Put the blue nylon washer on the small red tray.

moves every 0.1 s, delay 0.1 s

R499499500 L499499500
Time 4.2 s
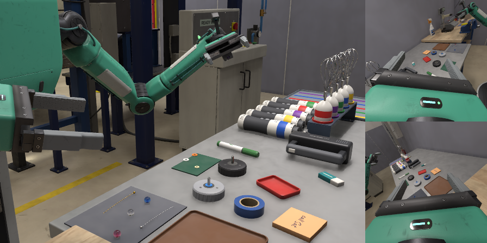C518 R467541378589521542539515409110e349590369 L535539539505508400410543499110e459591607

L498500496501499500500
L497500490503498501500
L495502479506497504500
L494505467509495506500
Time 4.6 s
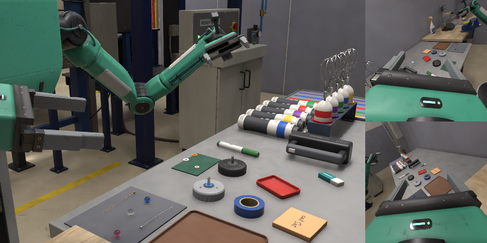C518 R467540378589521542539515409110e349590368 L534539536507511401409541498110e459591607

L492507458512493507500
L491508452513492508491
L491509451514491509500e520481502
L490509451514491509488e525480495
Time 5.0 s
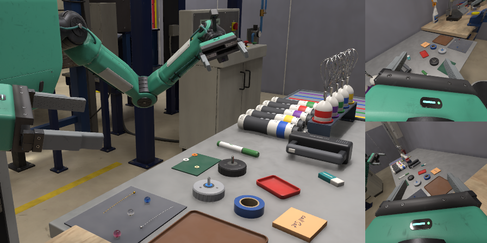C518 R467540378589521542539515409110e349590368 L531543517514530406405531496101e462586611

L490510450514492509500e530480487
L490511450514492508489e534482477
L489512450514491509500e536487466
L489512450514491509488e536490456
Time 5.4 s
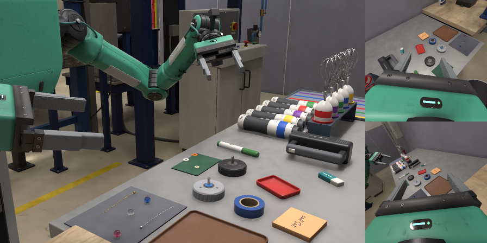C518 R467541378589521542539515409110e349590369 L527549496520551417403520489078e474578605

L489513452514492509500e533492449
L489514452515492509488e531493444
L489516453515491508500e526493442
L489517453514491508488
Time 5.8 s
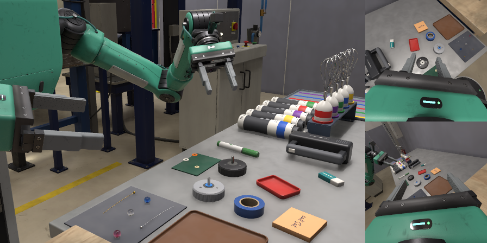C518 R467541378589521542539515409110e349590368 L523555475521571432403510480054e488574585

L488519455514492509500
L488521457514492509489
L489525458514492509500
L490528459513492508495
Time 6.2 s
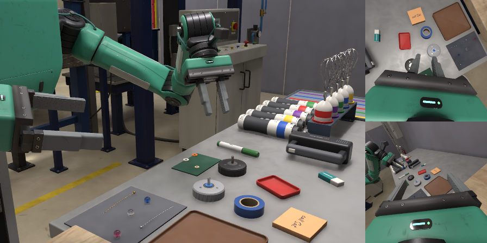C518 R467541378589521542539515409110e349590368 L519565456519586452405503469031e496570560

L490532464510494506500
L491535470507496504500e492508466
L494534479504497502500e490512477
L497530487502499501500
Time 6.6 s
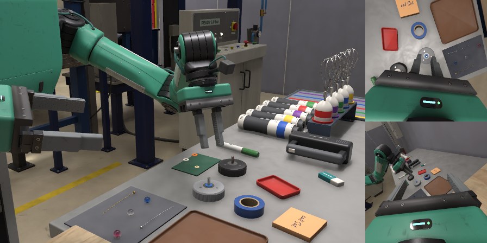C518 R467541378589521542539515409110e349590368 L515579441514593466408500462026e495571541

L498524494
L499515499499500500500
L500507501
L500504501
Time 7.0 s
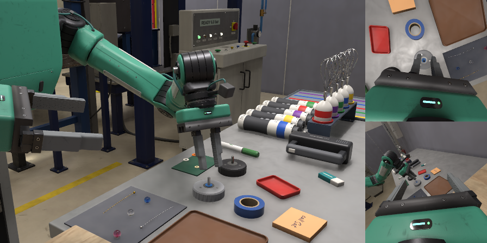C518 R467541378589521542539515409110e349590369 L514588438514593467408500461026e492575539

hold
hold
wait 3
L499498502
L499498503
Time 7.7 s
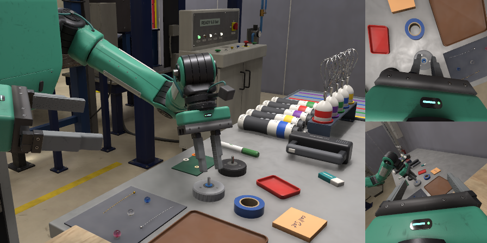C518 R467541378589521542539515409110e349590369 L515589438514593467408500461026e492575539

hold
hold
hold
L499508504500500500495
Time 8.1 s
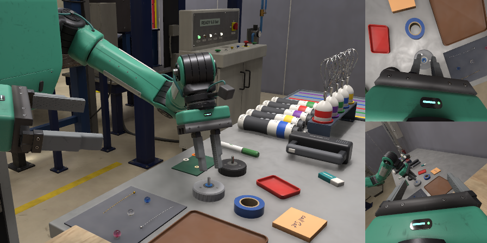C518 R467541378589521542539515409110e349590369 L514589438514593467408500461026e492575540

L499516507
L500518506
L500514503
L499511501
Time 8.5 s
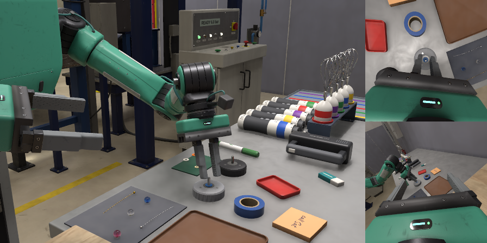C518 R467541378589521542539515409110e349590369 L514595440514593467408500461021e491578542

L499508501
L500507501
L500505502
L500503502
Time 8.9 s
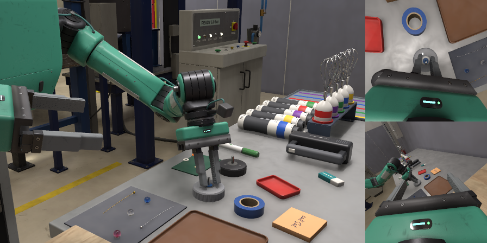C518 R467541378589521542539515409110e349590369 L514599440514593467408500461021e490579543

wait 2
L499500501
L499498501
L500498501
L500498500
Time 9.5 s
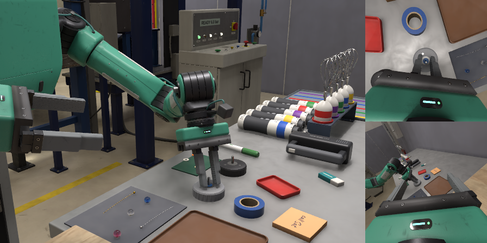C518 R467541378589521542539515409110e349590369 L514599440514593467408500461021e490579543

L500501500
L500503501
L500503501
hold
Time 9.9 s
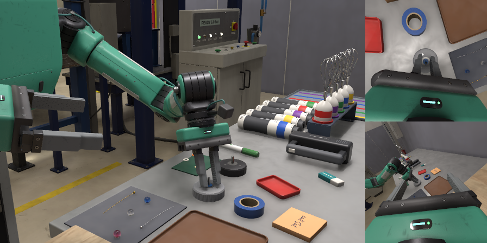C518 R467540378589521542539515409110e349590369 L515599439514593467408500461021e490579543

hold
L500503501500500500495
hold
L500503501500500500495
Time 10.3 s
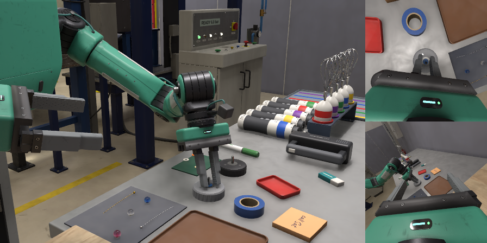C518 R467541378589521542539515409110e349590369 L515599439514593467408500461017e490579543

hold
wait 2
L500502502501500500495
L500500502
L500499501
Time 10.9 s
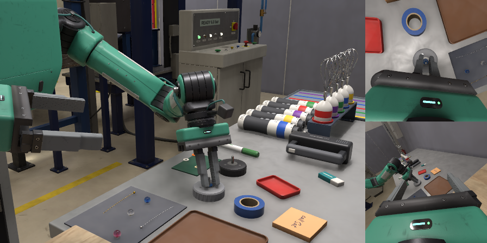C518 R467541378589521542539515409110e349590369 L515599439514593467408500461015e490579543

L500498501
L499497502
L499496502
hold
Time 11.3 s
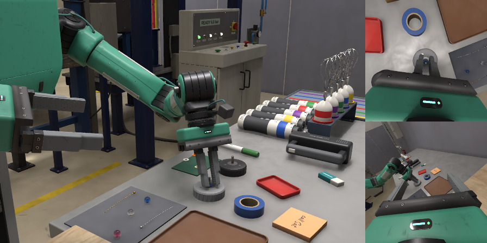C518 R467541378589521542539515409110e349590369 L515599439514593467408500461015e490579543

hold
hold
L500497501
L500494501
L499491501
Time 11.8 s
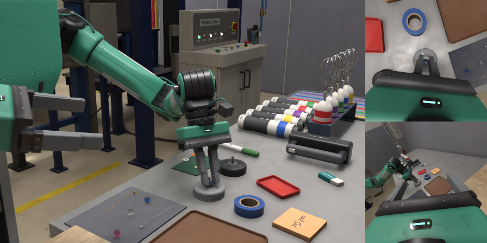C518 R467541378589521542539515409110e349590369 L515598439514594467408500461015e490579543

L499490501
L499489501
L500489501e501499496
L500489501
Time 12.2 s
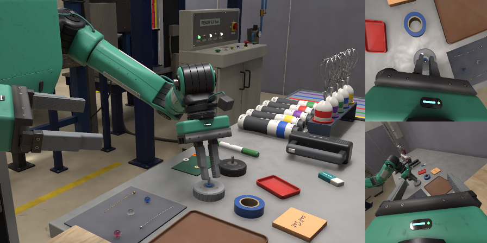C518 R467541378589521542539515409110e349590369 L515594439514593467408500461015e491577542

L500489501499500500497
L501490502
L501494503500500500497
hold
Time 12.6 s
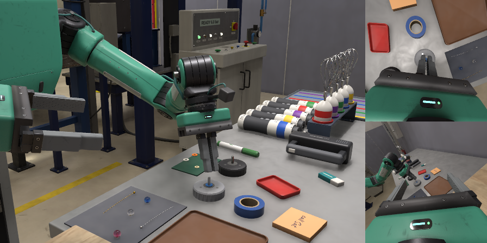C518 R467541378589521542539515409110e349590368 L515590439514593467408500461005e492576541

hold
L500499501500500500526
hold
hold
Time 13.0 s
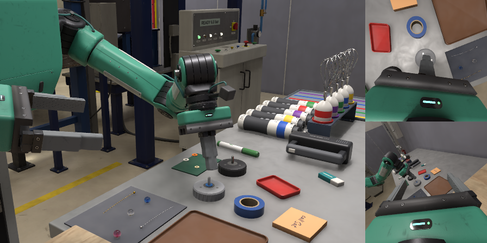C518 R467541378589521542539515409110e349590368 L515590440514593467408500461000e492576541

hold
hold
hold
L498507501500500500495
L497514501
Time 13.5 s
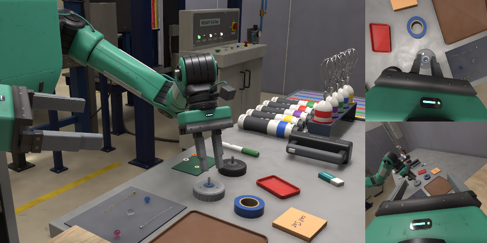C518 R467541378589521542539515409110e349590368 L515590440514593467408500461026e492576541

L498517501
L499514501
L499512502
L500508502
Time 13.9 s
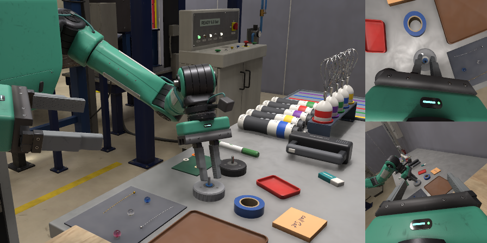C518 R467541378589521542539515409110e349590368 L515596439514593467408500461021e491578542

L500507501
L500506501
hold
hold
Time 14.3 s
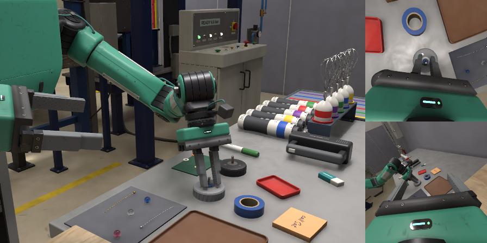C518 R467540378589521542539515409110e349590368 L515599439514593467408500461021e490579543

hold
L499503501500500500495
hold
L499503502500500500495
hold
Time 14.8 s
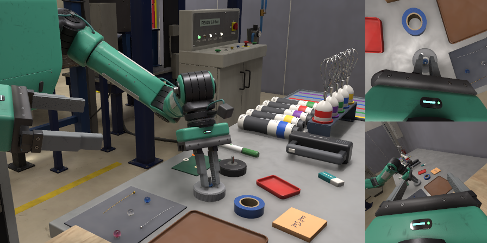C518 R467541378589521542539515409110e349590368 L515599439514593467408500461017e490580543

hold
hold
L499503502501500501495
hold
hold
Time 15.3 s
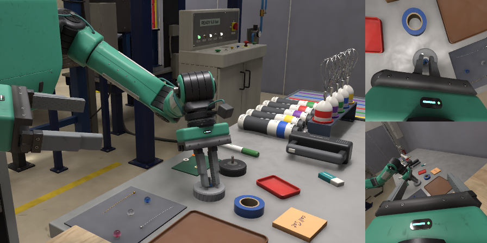C518 R467541378589521542539515409110e349590368 L515599439514593467408500461015e490580543

L499502501500500500500
L499500501
hold
L500498502
L500497502
L499496501
hold
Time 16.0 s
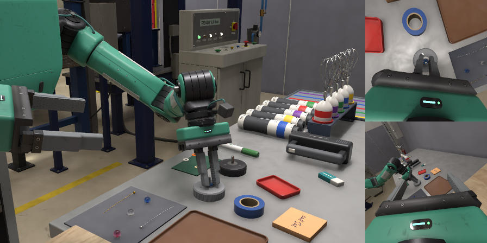C518 R467541378589521542539515409110e349590368 L515599440514593467408500461015e490579543

hold
hold
L500497501
L500494501
L500491502
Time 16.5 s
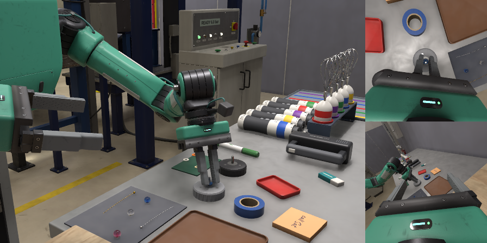C518 R467541378589521542539515409110e349590368 L515598439514593467408500461015e490579543

L499490502
L499489501
L499489501
L500489501
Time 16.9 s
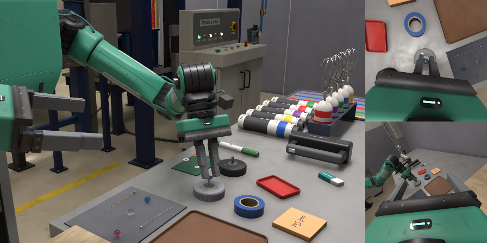C518 R467541378589521542539515409110e349590368 L515594439514593467408500461015e491577542

L500489501
L503489502
L507488503
L519487505500498500500
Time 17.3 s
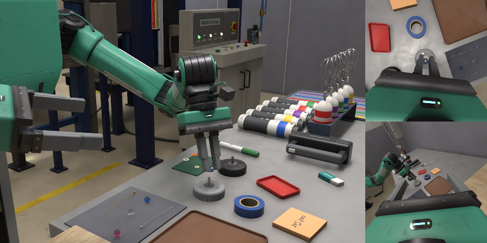C518 R467541378589521542539515409110e349590368 L515589440514593467408500461015e493575541

L530487507500496500500e505490497
L540490508499494500500e505490497
L545495509499493500497
L536499508500494499500
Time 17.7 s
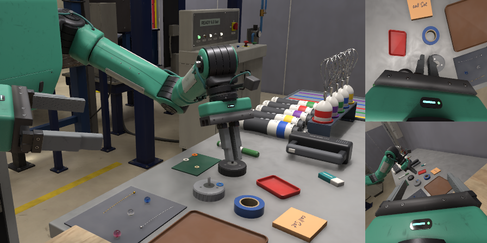C518 R467541378589521542539515409110e349590368 L530585442516593467411499455010e495571541

L517500505500497499497
L503500502
hold
L499499501500500500509
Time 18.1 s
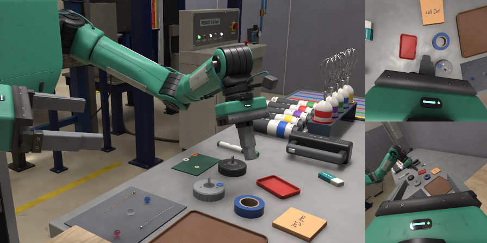C518 R467541378589521542539515409110e349590368 L537585443517593468412500452000e496569541

L498499501500498500500
L497499501500496500507
L494499500500491500500
L491500500500487500507
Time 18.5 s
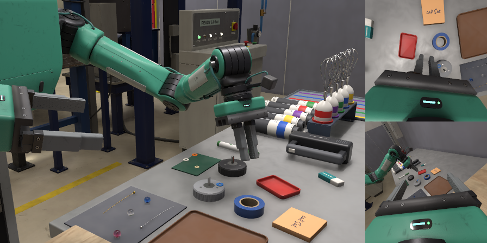C518 R467541378589521542539515409110e349590368 L536585443519593469415500448015e496569541

L488500499500484501500
L487500499500482501504
L486500499500481500500e499499493
L487501499501481500500e504491497
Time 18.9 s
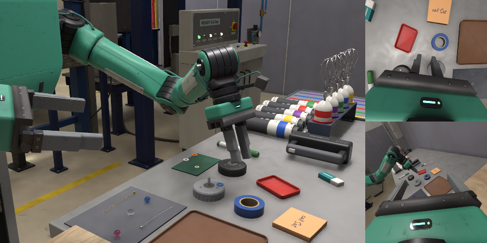C518 R467541378589521542539515409110e349590368 L531586442525593475430499428026e494571538

L488501500500482500500e506488498
L489503500500483501500e505489497
L490504500500486501500e505489497
L491505500500488500500e505489498
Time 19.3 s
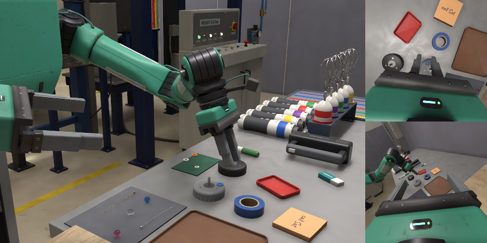C518 R467541378589521542539515409110e349590368 L526587442530594483451500413026e496567537

L493506501500492500500e504491499
L496507501500496501500e502495500
L498506501e501498500
L499502501500500500500
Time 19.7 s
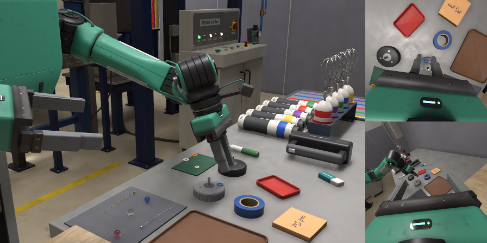C518 R467541378589521542539515409110e349590368 L524590442531594486461500408026e498564538

L499500501
hold
hold
L496504501500500500495
L493510500
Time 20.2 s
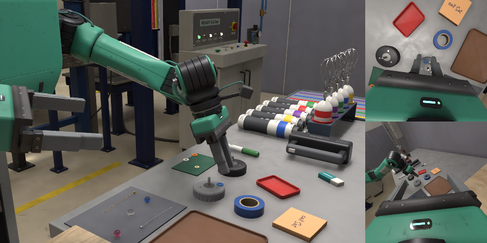C518 R467541378589521542539515409110e349590368 L524591441532594486460500408026e498563538

L495513500
L498514501
L500512502
L500509502
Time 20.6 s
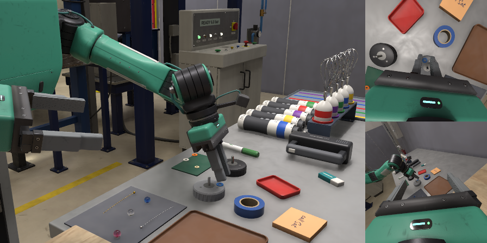C518 R467541378589521542539515409110e349590368 L522596441531594487460500408021e497566538

L500506501
L499505501
L499503501
hold
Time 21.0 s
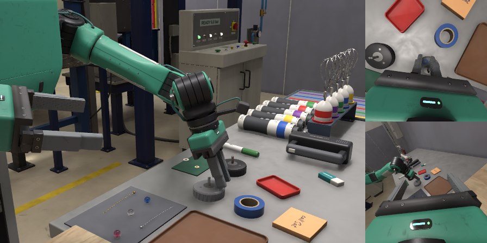C518 R467541378589521542539515409110e349590368 L522599441532594486461500408021e496567539

hold
L499500502
L499498502
hold
L498498502
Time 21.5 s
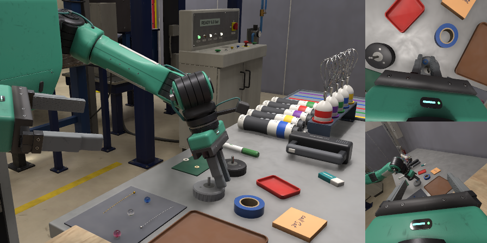C518 R467541378589521542539515409110e349590368 L522599441532594486460500408021e496567539

L498501502
L499504501
hold
hold
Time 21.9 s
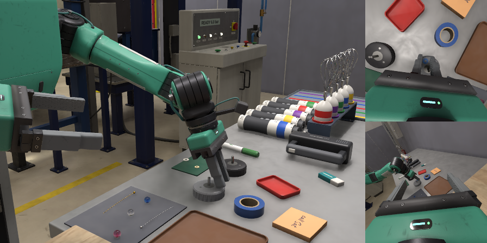C518 R467540378589521542539515409110e349590368 L522599441532594486460500408021e496567539

L500504501
hold
L500503501
L500501501
L500498501499500500500
hold
L500499502500500500500
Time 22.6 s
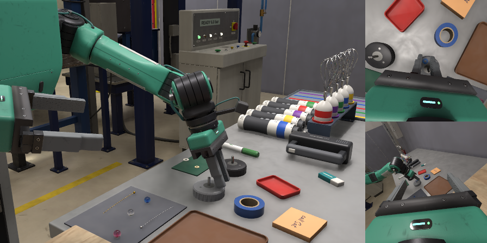C518 R467541378589521542539515409110e349590368 L522599441531594486460499408021e496568539

L500501502
L500503501
L500504501
hold
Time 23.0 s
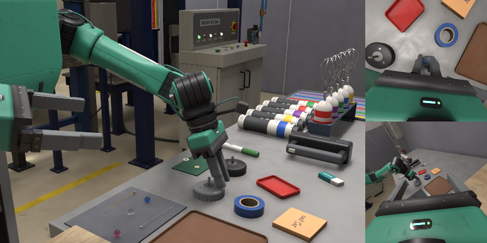C518 R467540378589521542539515409110e349590368 L522599441532594486460499408021e496568539

hold
hold
L500504501500500501495
hold
L500504501500500500495
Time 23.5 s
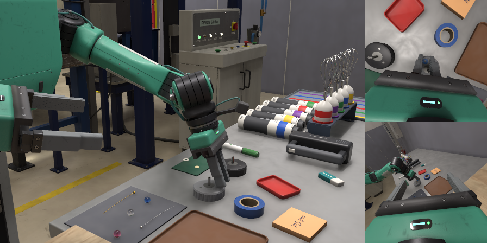C518 R467541378589521542539515409110e349590368 L522599441531594485460499408017e496568539

L500504501500500500495
L499504502500500500496
L499504502500500500497
L499504502500500500497
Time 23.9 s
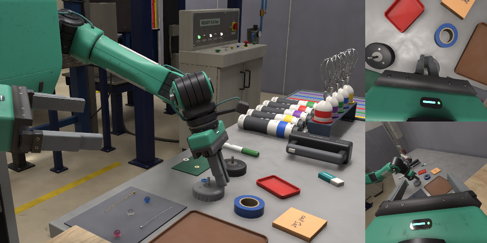C518 R467541378589521542539515409110e349590368 L522599441532594485460499408009e496568539

hold
L499504501500500501497
hold
hold
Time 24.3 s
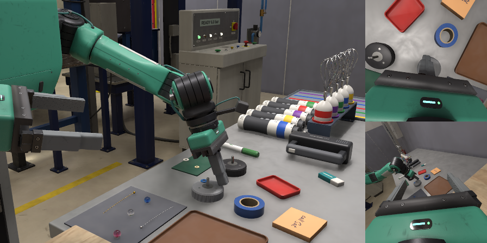C518 R467540378589521542539515409110e349590368 L522599441531594485460498408000e496568540

hold
L500499501500500500500
hold
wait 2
L499499501500500500521
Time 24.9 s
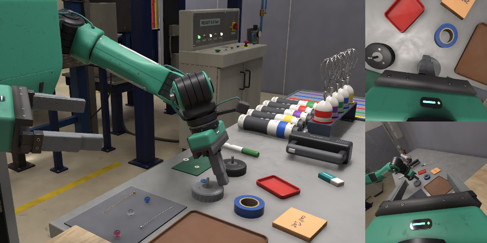C518 R467541378589521542539515409110e349590368 L522599441531594485460499408000e496568539

hold
hold
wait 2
L500498502
L499497502
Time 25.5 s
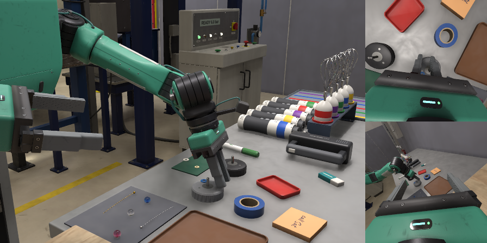C518 R467541378589521542539515409110e349590368 L522599441531594485460499408021e496568539

hold
L500498501
hold
hold
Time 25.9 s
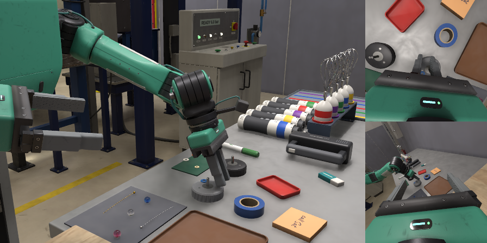C518 R467541378589521542539515409110e349590368 L522599441531594485460499408021e497567539

L499495502500501501500
L498491502501503501500
L497489502502507502500
L496491501504512503500
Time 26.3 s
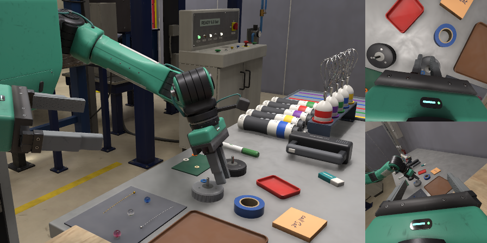C518 R467541378589521542539515409110e349590368 L522597441530594485458499409021e497566539

L496492502505516504500
L494493502505517505500
L494492503505517505500
L493493503505517505503
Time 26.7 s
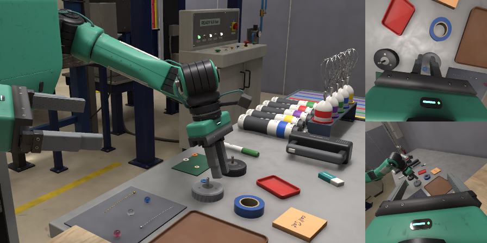C518 R467541378589521542539515409110e349590368 L520594442521597486440502420021e499563539

L492494504506518505500
L491495504506517505504
L491496504505516505500
L491497504505516505500
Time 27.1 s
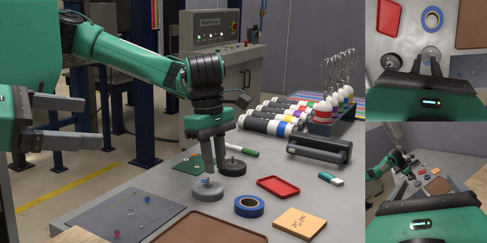C518 R467541378589521542539515409110e349590368 L517591443511599490422502438025e500559537

L491497504504513504500
L492498504503510503500
L493501503502506502500
L494502503501503501500
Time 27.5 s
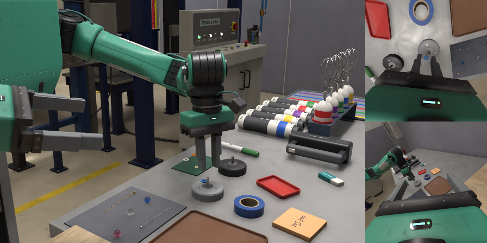C518 R467541378589521542539515409110e349590368 L514591444503600495411501455025e500557536

L496502502500502501500
L498502502
hold
hold
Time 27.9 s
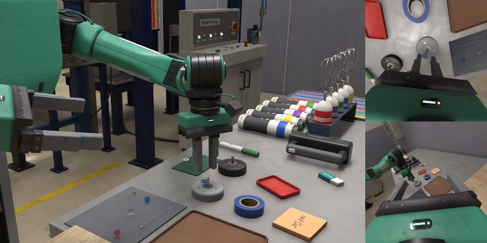C518 R467541378589521542539515409110e349590368 L512592444502600495409500458025e500557537

hold
L500504502500500499496
L500509503
L500513503
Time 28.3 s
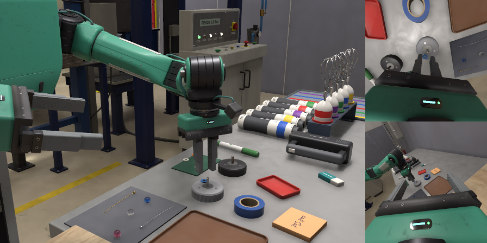C518 R467541378589521542539515409110e349590368 L512594445503600496409500458021e500558537

L500513502
L500512502
L500509502
L500506501
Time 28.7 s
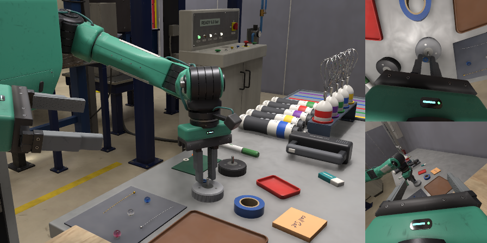C518 R467541378589521542539515409110e349590368 L512599445502600496409500458021e499560538

L500505501
hold
hold
hold
hold
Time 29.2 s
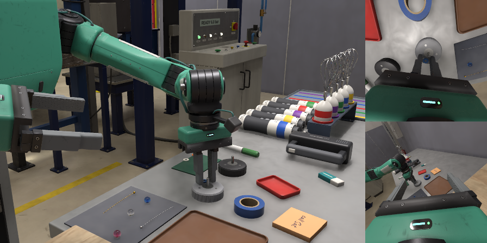C518 R467541378589521542539515409110e349590368 L512600445502600495409500458021e499561538

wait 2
L499503501499500501500
L499503501499500501496
hold
L499503502500500500496
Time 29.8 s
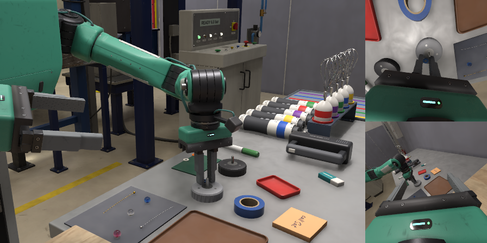C518 R467541378589521542539515409110e349590368 L512600445501600495409499458017e499561538

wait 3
L500502501500500500496
L500500501
L500499502
L499498502
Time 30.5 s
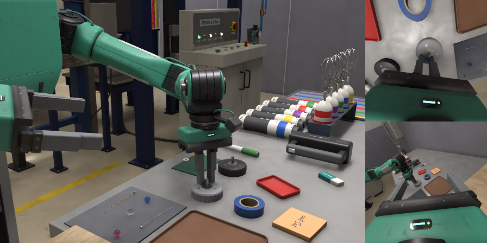C518 R467541378589521542539515409110e349590368 L512600445502600495409499458015e499561538

L499497502
L499496501
hold
hold
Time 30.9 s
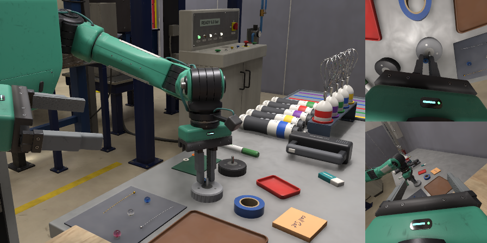C518 R467541378589521542539515409110e349590368 L512599445502600495409499458015e499561538

hold
L500495501
L500491501
L499487501e500498497
L499485502
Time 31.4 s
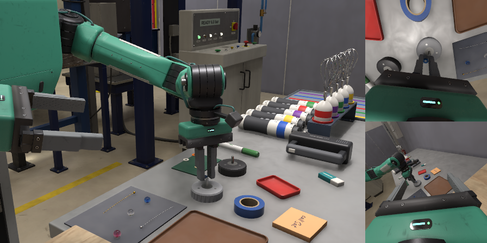C518 R467541378589521542539515409110e349590368 L512597445502600495409499458015e500560538

L502486502
L508487502500499500500
L519486502500498500500
L531484502499497499500
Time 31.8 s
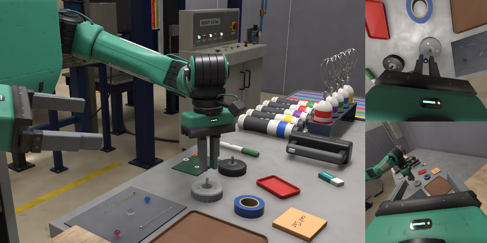C518 R467541378589521542539515409110e349590368 L515591445501600495410499457015e500558537

L541487503498495499500
L547492503498494499500
L549498503499494498500
L549504502499494498500
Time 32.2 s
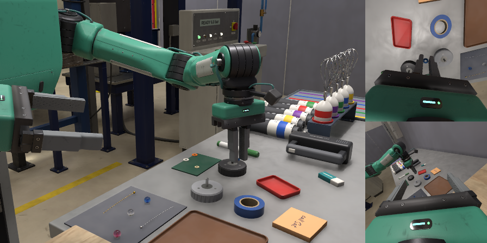C518 R467541378589521542539515409110e349590368 L533587446502600493413499451015e502552536

L544511503498495498500
L539516503498496498500
L527519502499497498500
L516519501
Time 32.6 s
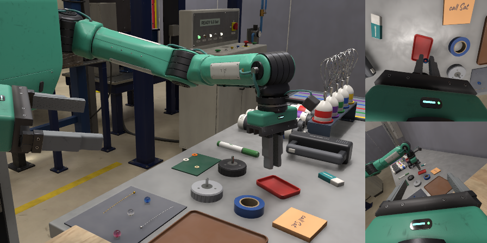C518 R467541378589521542539515409110e349590368 L551592446505600492417499445015e502548531

L508516502
L502510501
L500505501
L499503501
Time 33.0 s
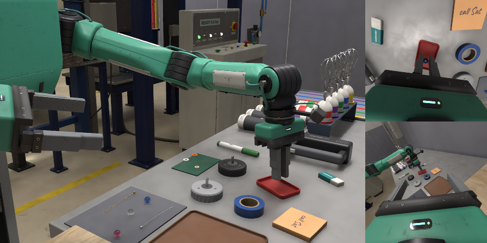C518 R467541378589521542539515409110e349590368 L555598446506599492417500444015e501550529

hold
hold
hold
L499500501
L499502501
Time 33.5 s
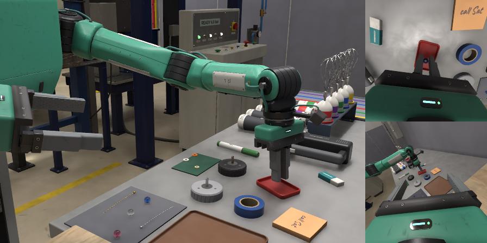C518 R467541378589521542539515409110e349590368 L555599446506599492417500444015e501550529

L499504501
L499505500
L499505500
L499505501
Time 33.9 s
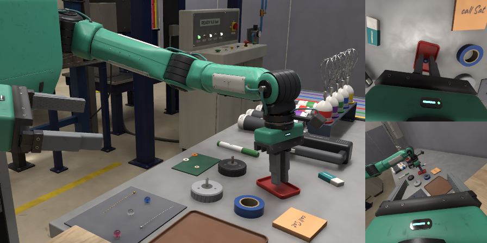C518 R467541378589521542539515409110e349590368 L555601446506599492417500444015e500551529

L499505502
L499505502
L499504502
L499503501
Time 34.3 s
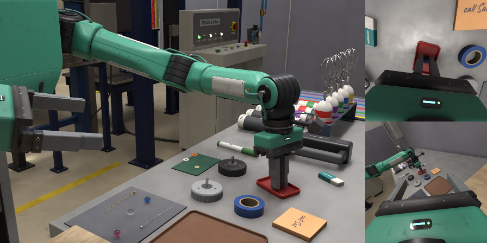C518 R467541378589521542539515409110e349590368 L554604446506599492417500444015e500552529

L500501501
L500501501
L499499502
hold
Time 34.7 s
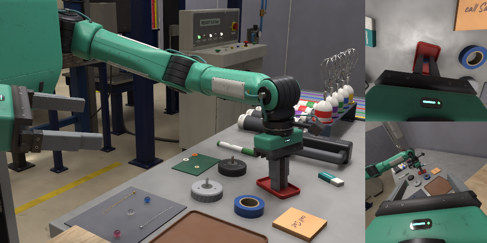C518 R467541378589521542539515409110e349590368 L554604446506599492417500444015e500552528

hold
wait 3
L500499501500500500510
L500499501500500500507
hold
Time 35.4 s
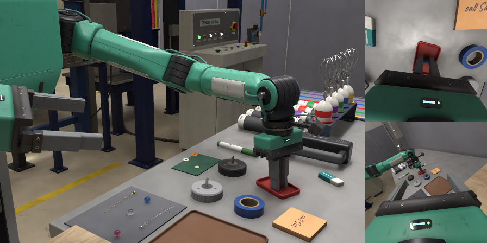C518 R467541378589521542539515409110e349590368 L554604446506599492417500444018e500552528

hold
L499497501
L499493501
L499485502
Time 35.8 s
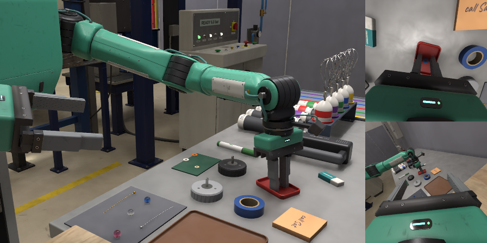C518 R467541378589521542539515409110e349590368 L554604446506599492417500444022e500552528

L498477503
L496467506499500500503
L494459509
L493456512500500500503
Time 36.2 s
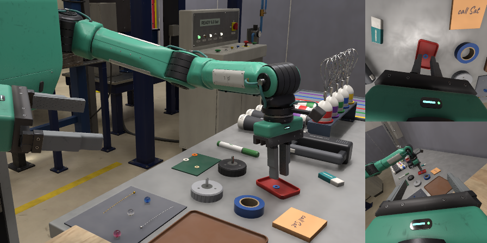C518 R467541378589521542539515409110e349590368 L554595447506599491417500444025e502549530

L490458514
L491467514
L493479511
L496489507
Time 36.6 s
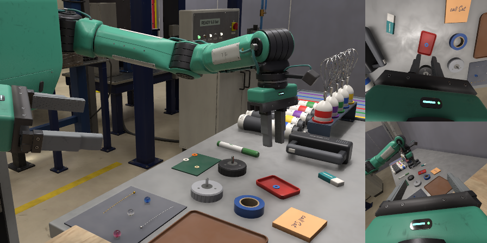C518 R467541378589521542539515409110e349590368 L550577452506599491417500444028e505542538

L498495503
L499498502
hold
hold
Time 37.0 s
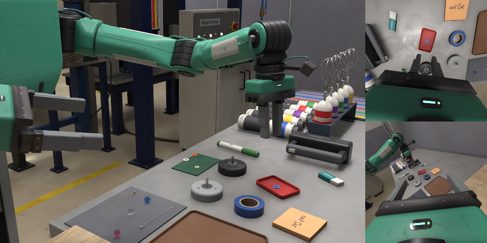C518 R467541378589521542539515409110e349590368 L550575453506599491417500444028e505542538

hold
hold
hold
hold
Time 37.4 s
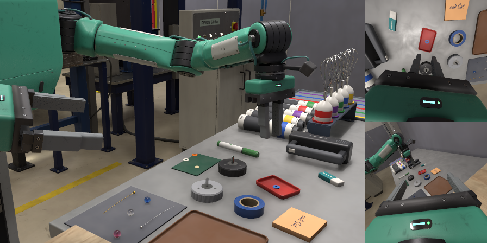C518 R467541378589521542539515409110e349590368 L550575453506599492417500444028e505542538

hold
hold
hold
hold
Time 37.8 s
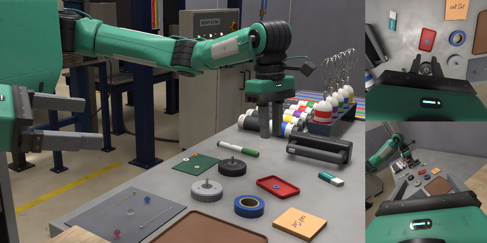C518 R467541378589521542539515409110e349590368 L550575453506599492417500444028e505542538

done
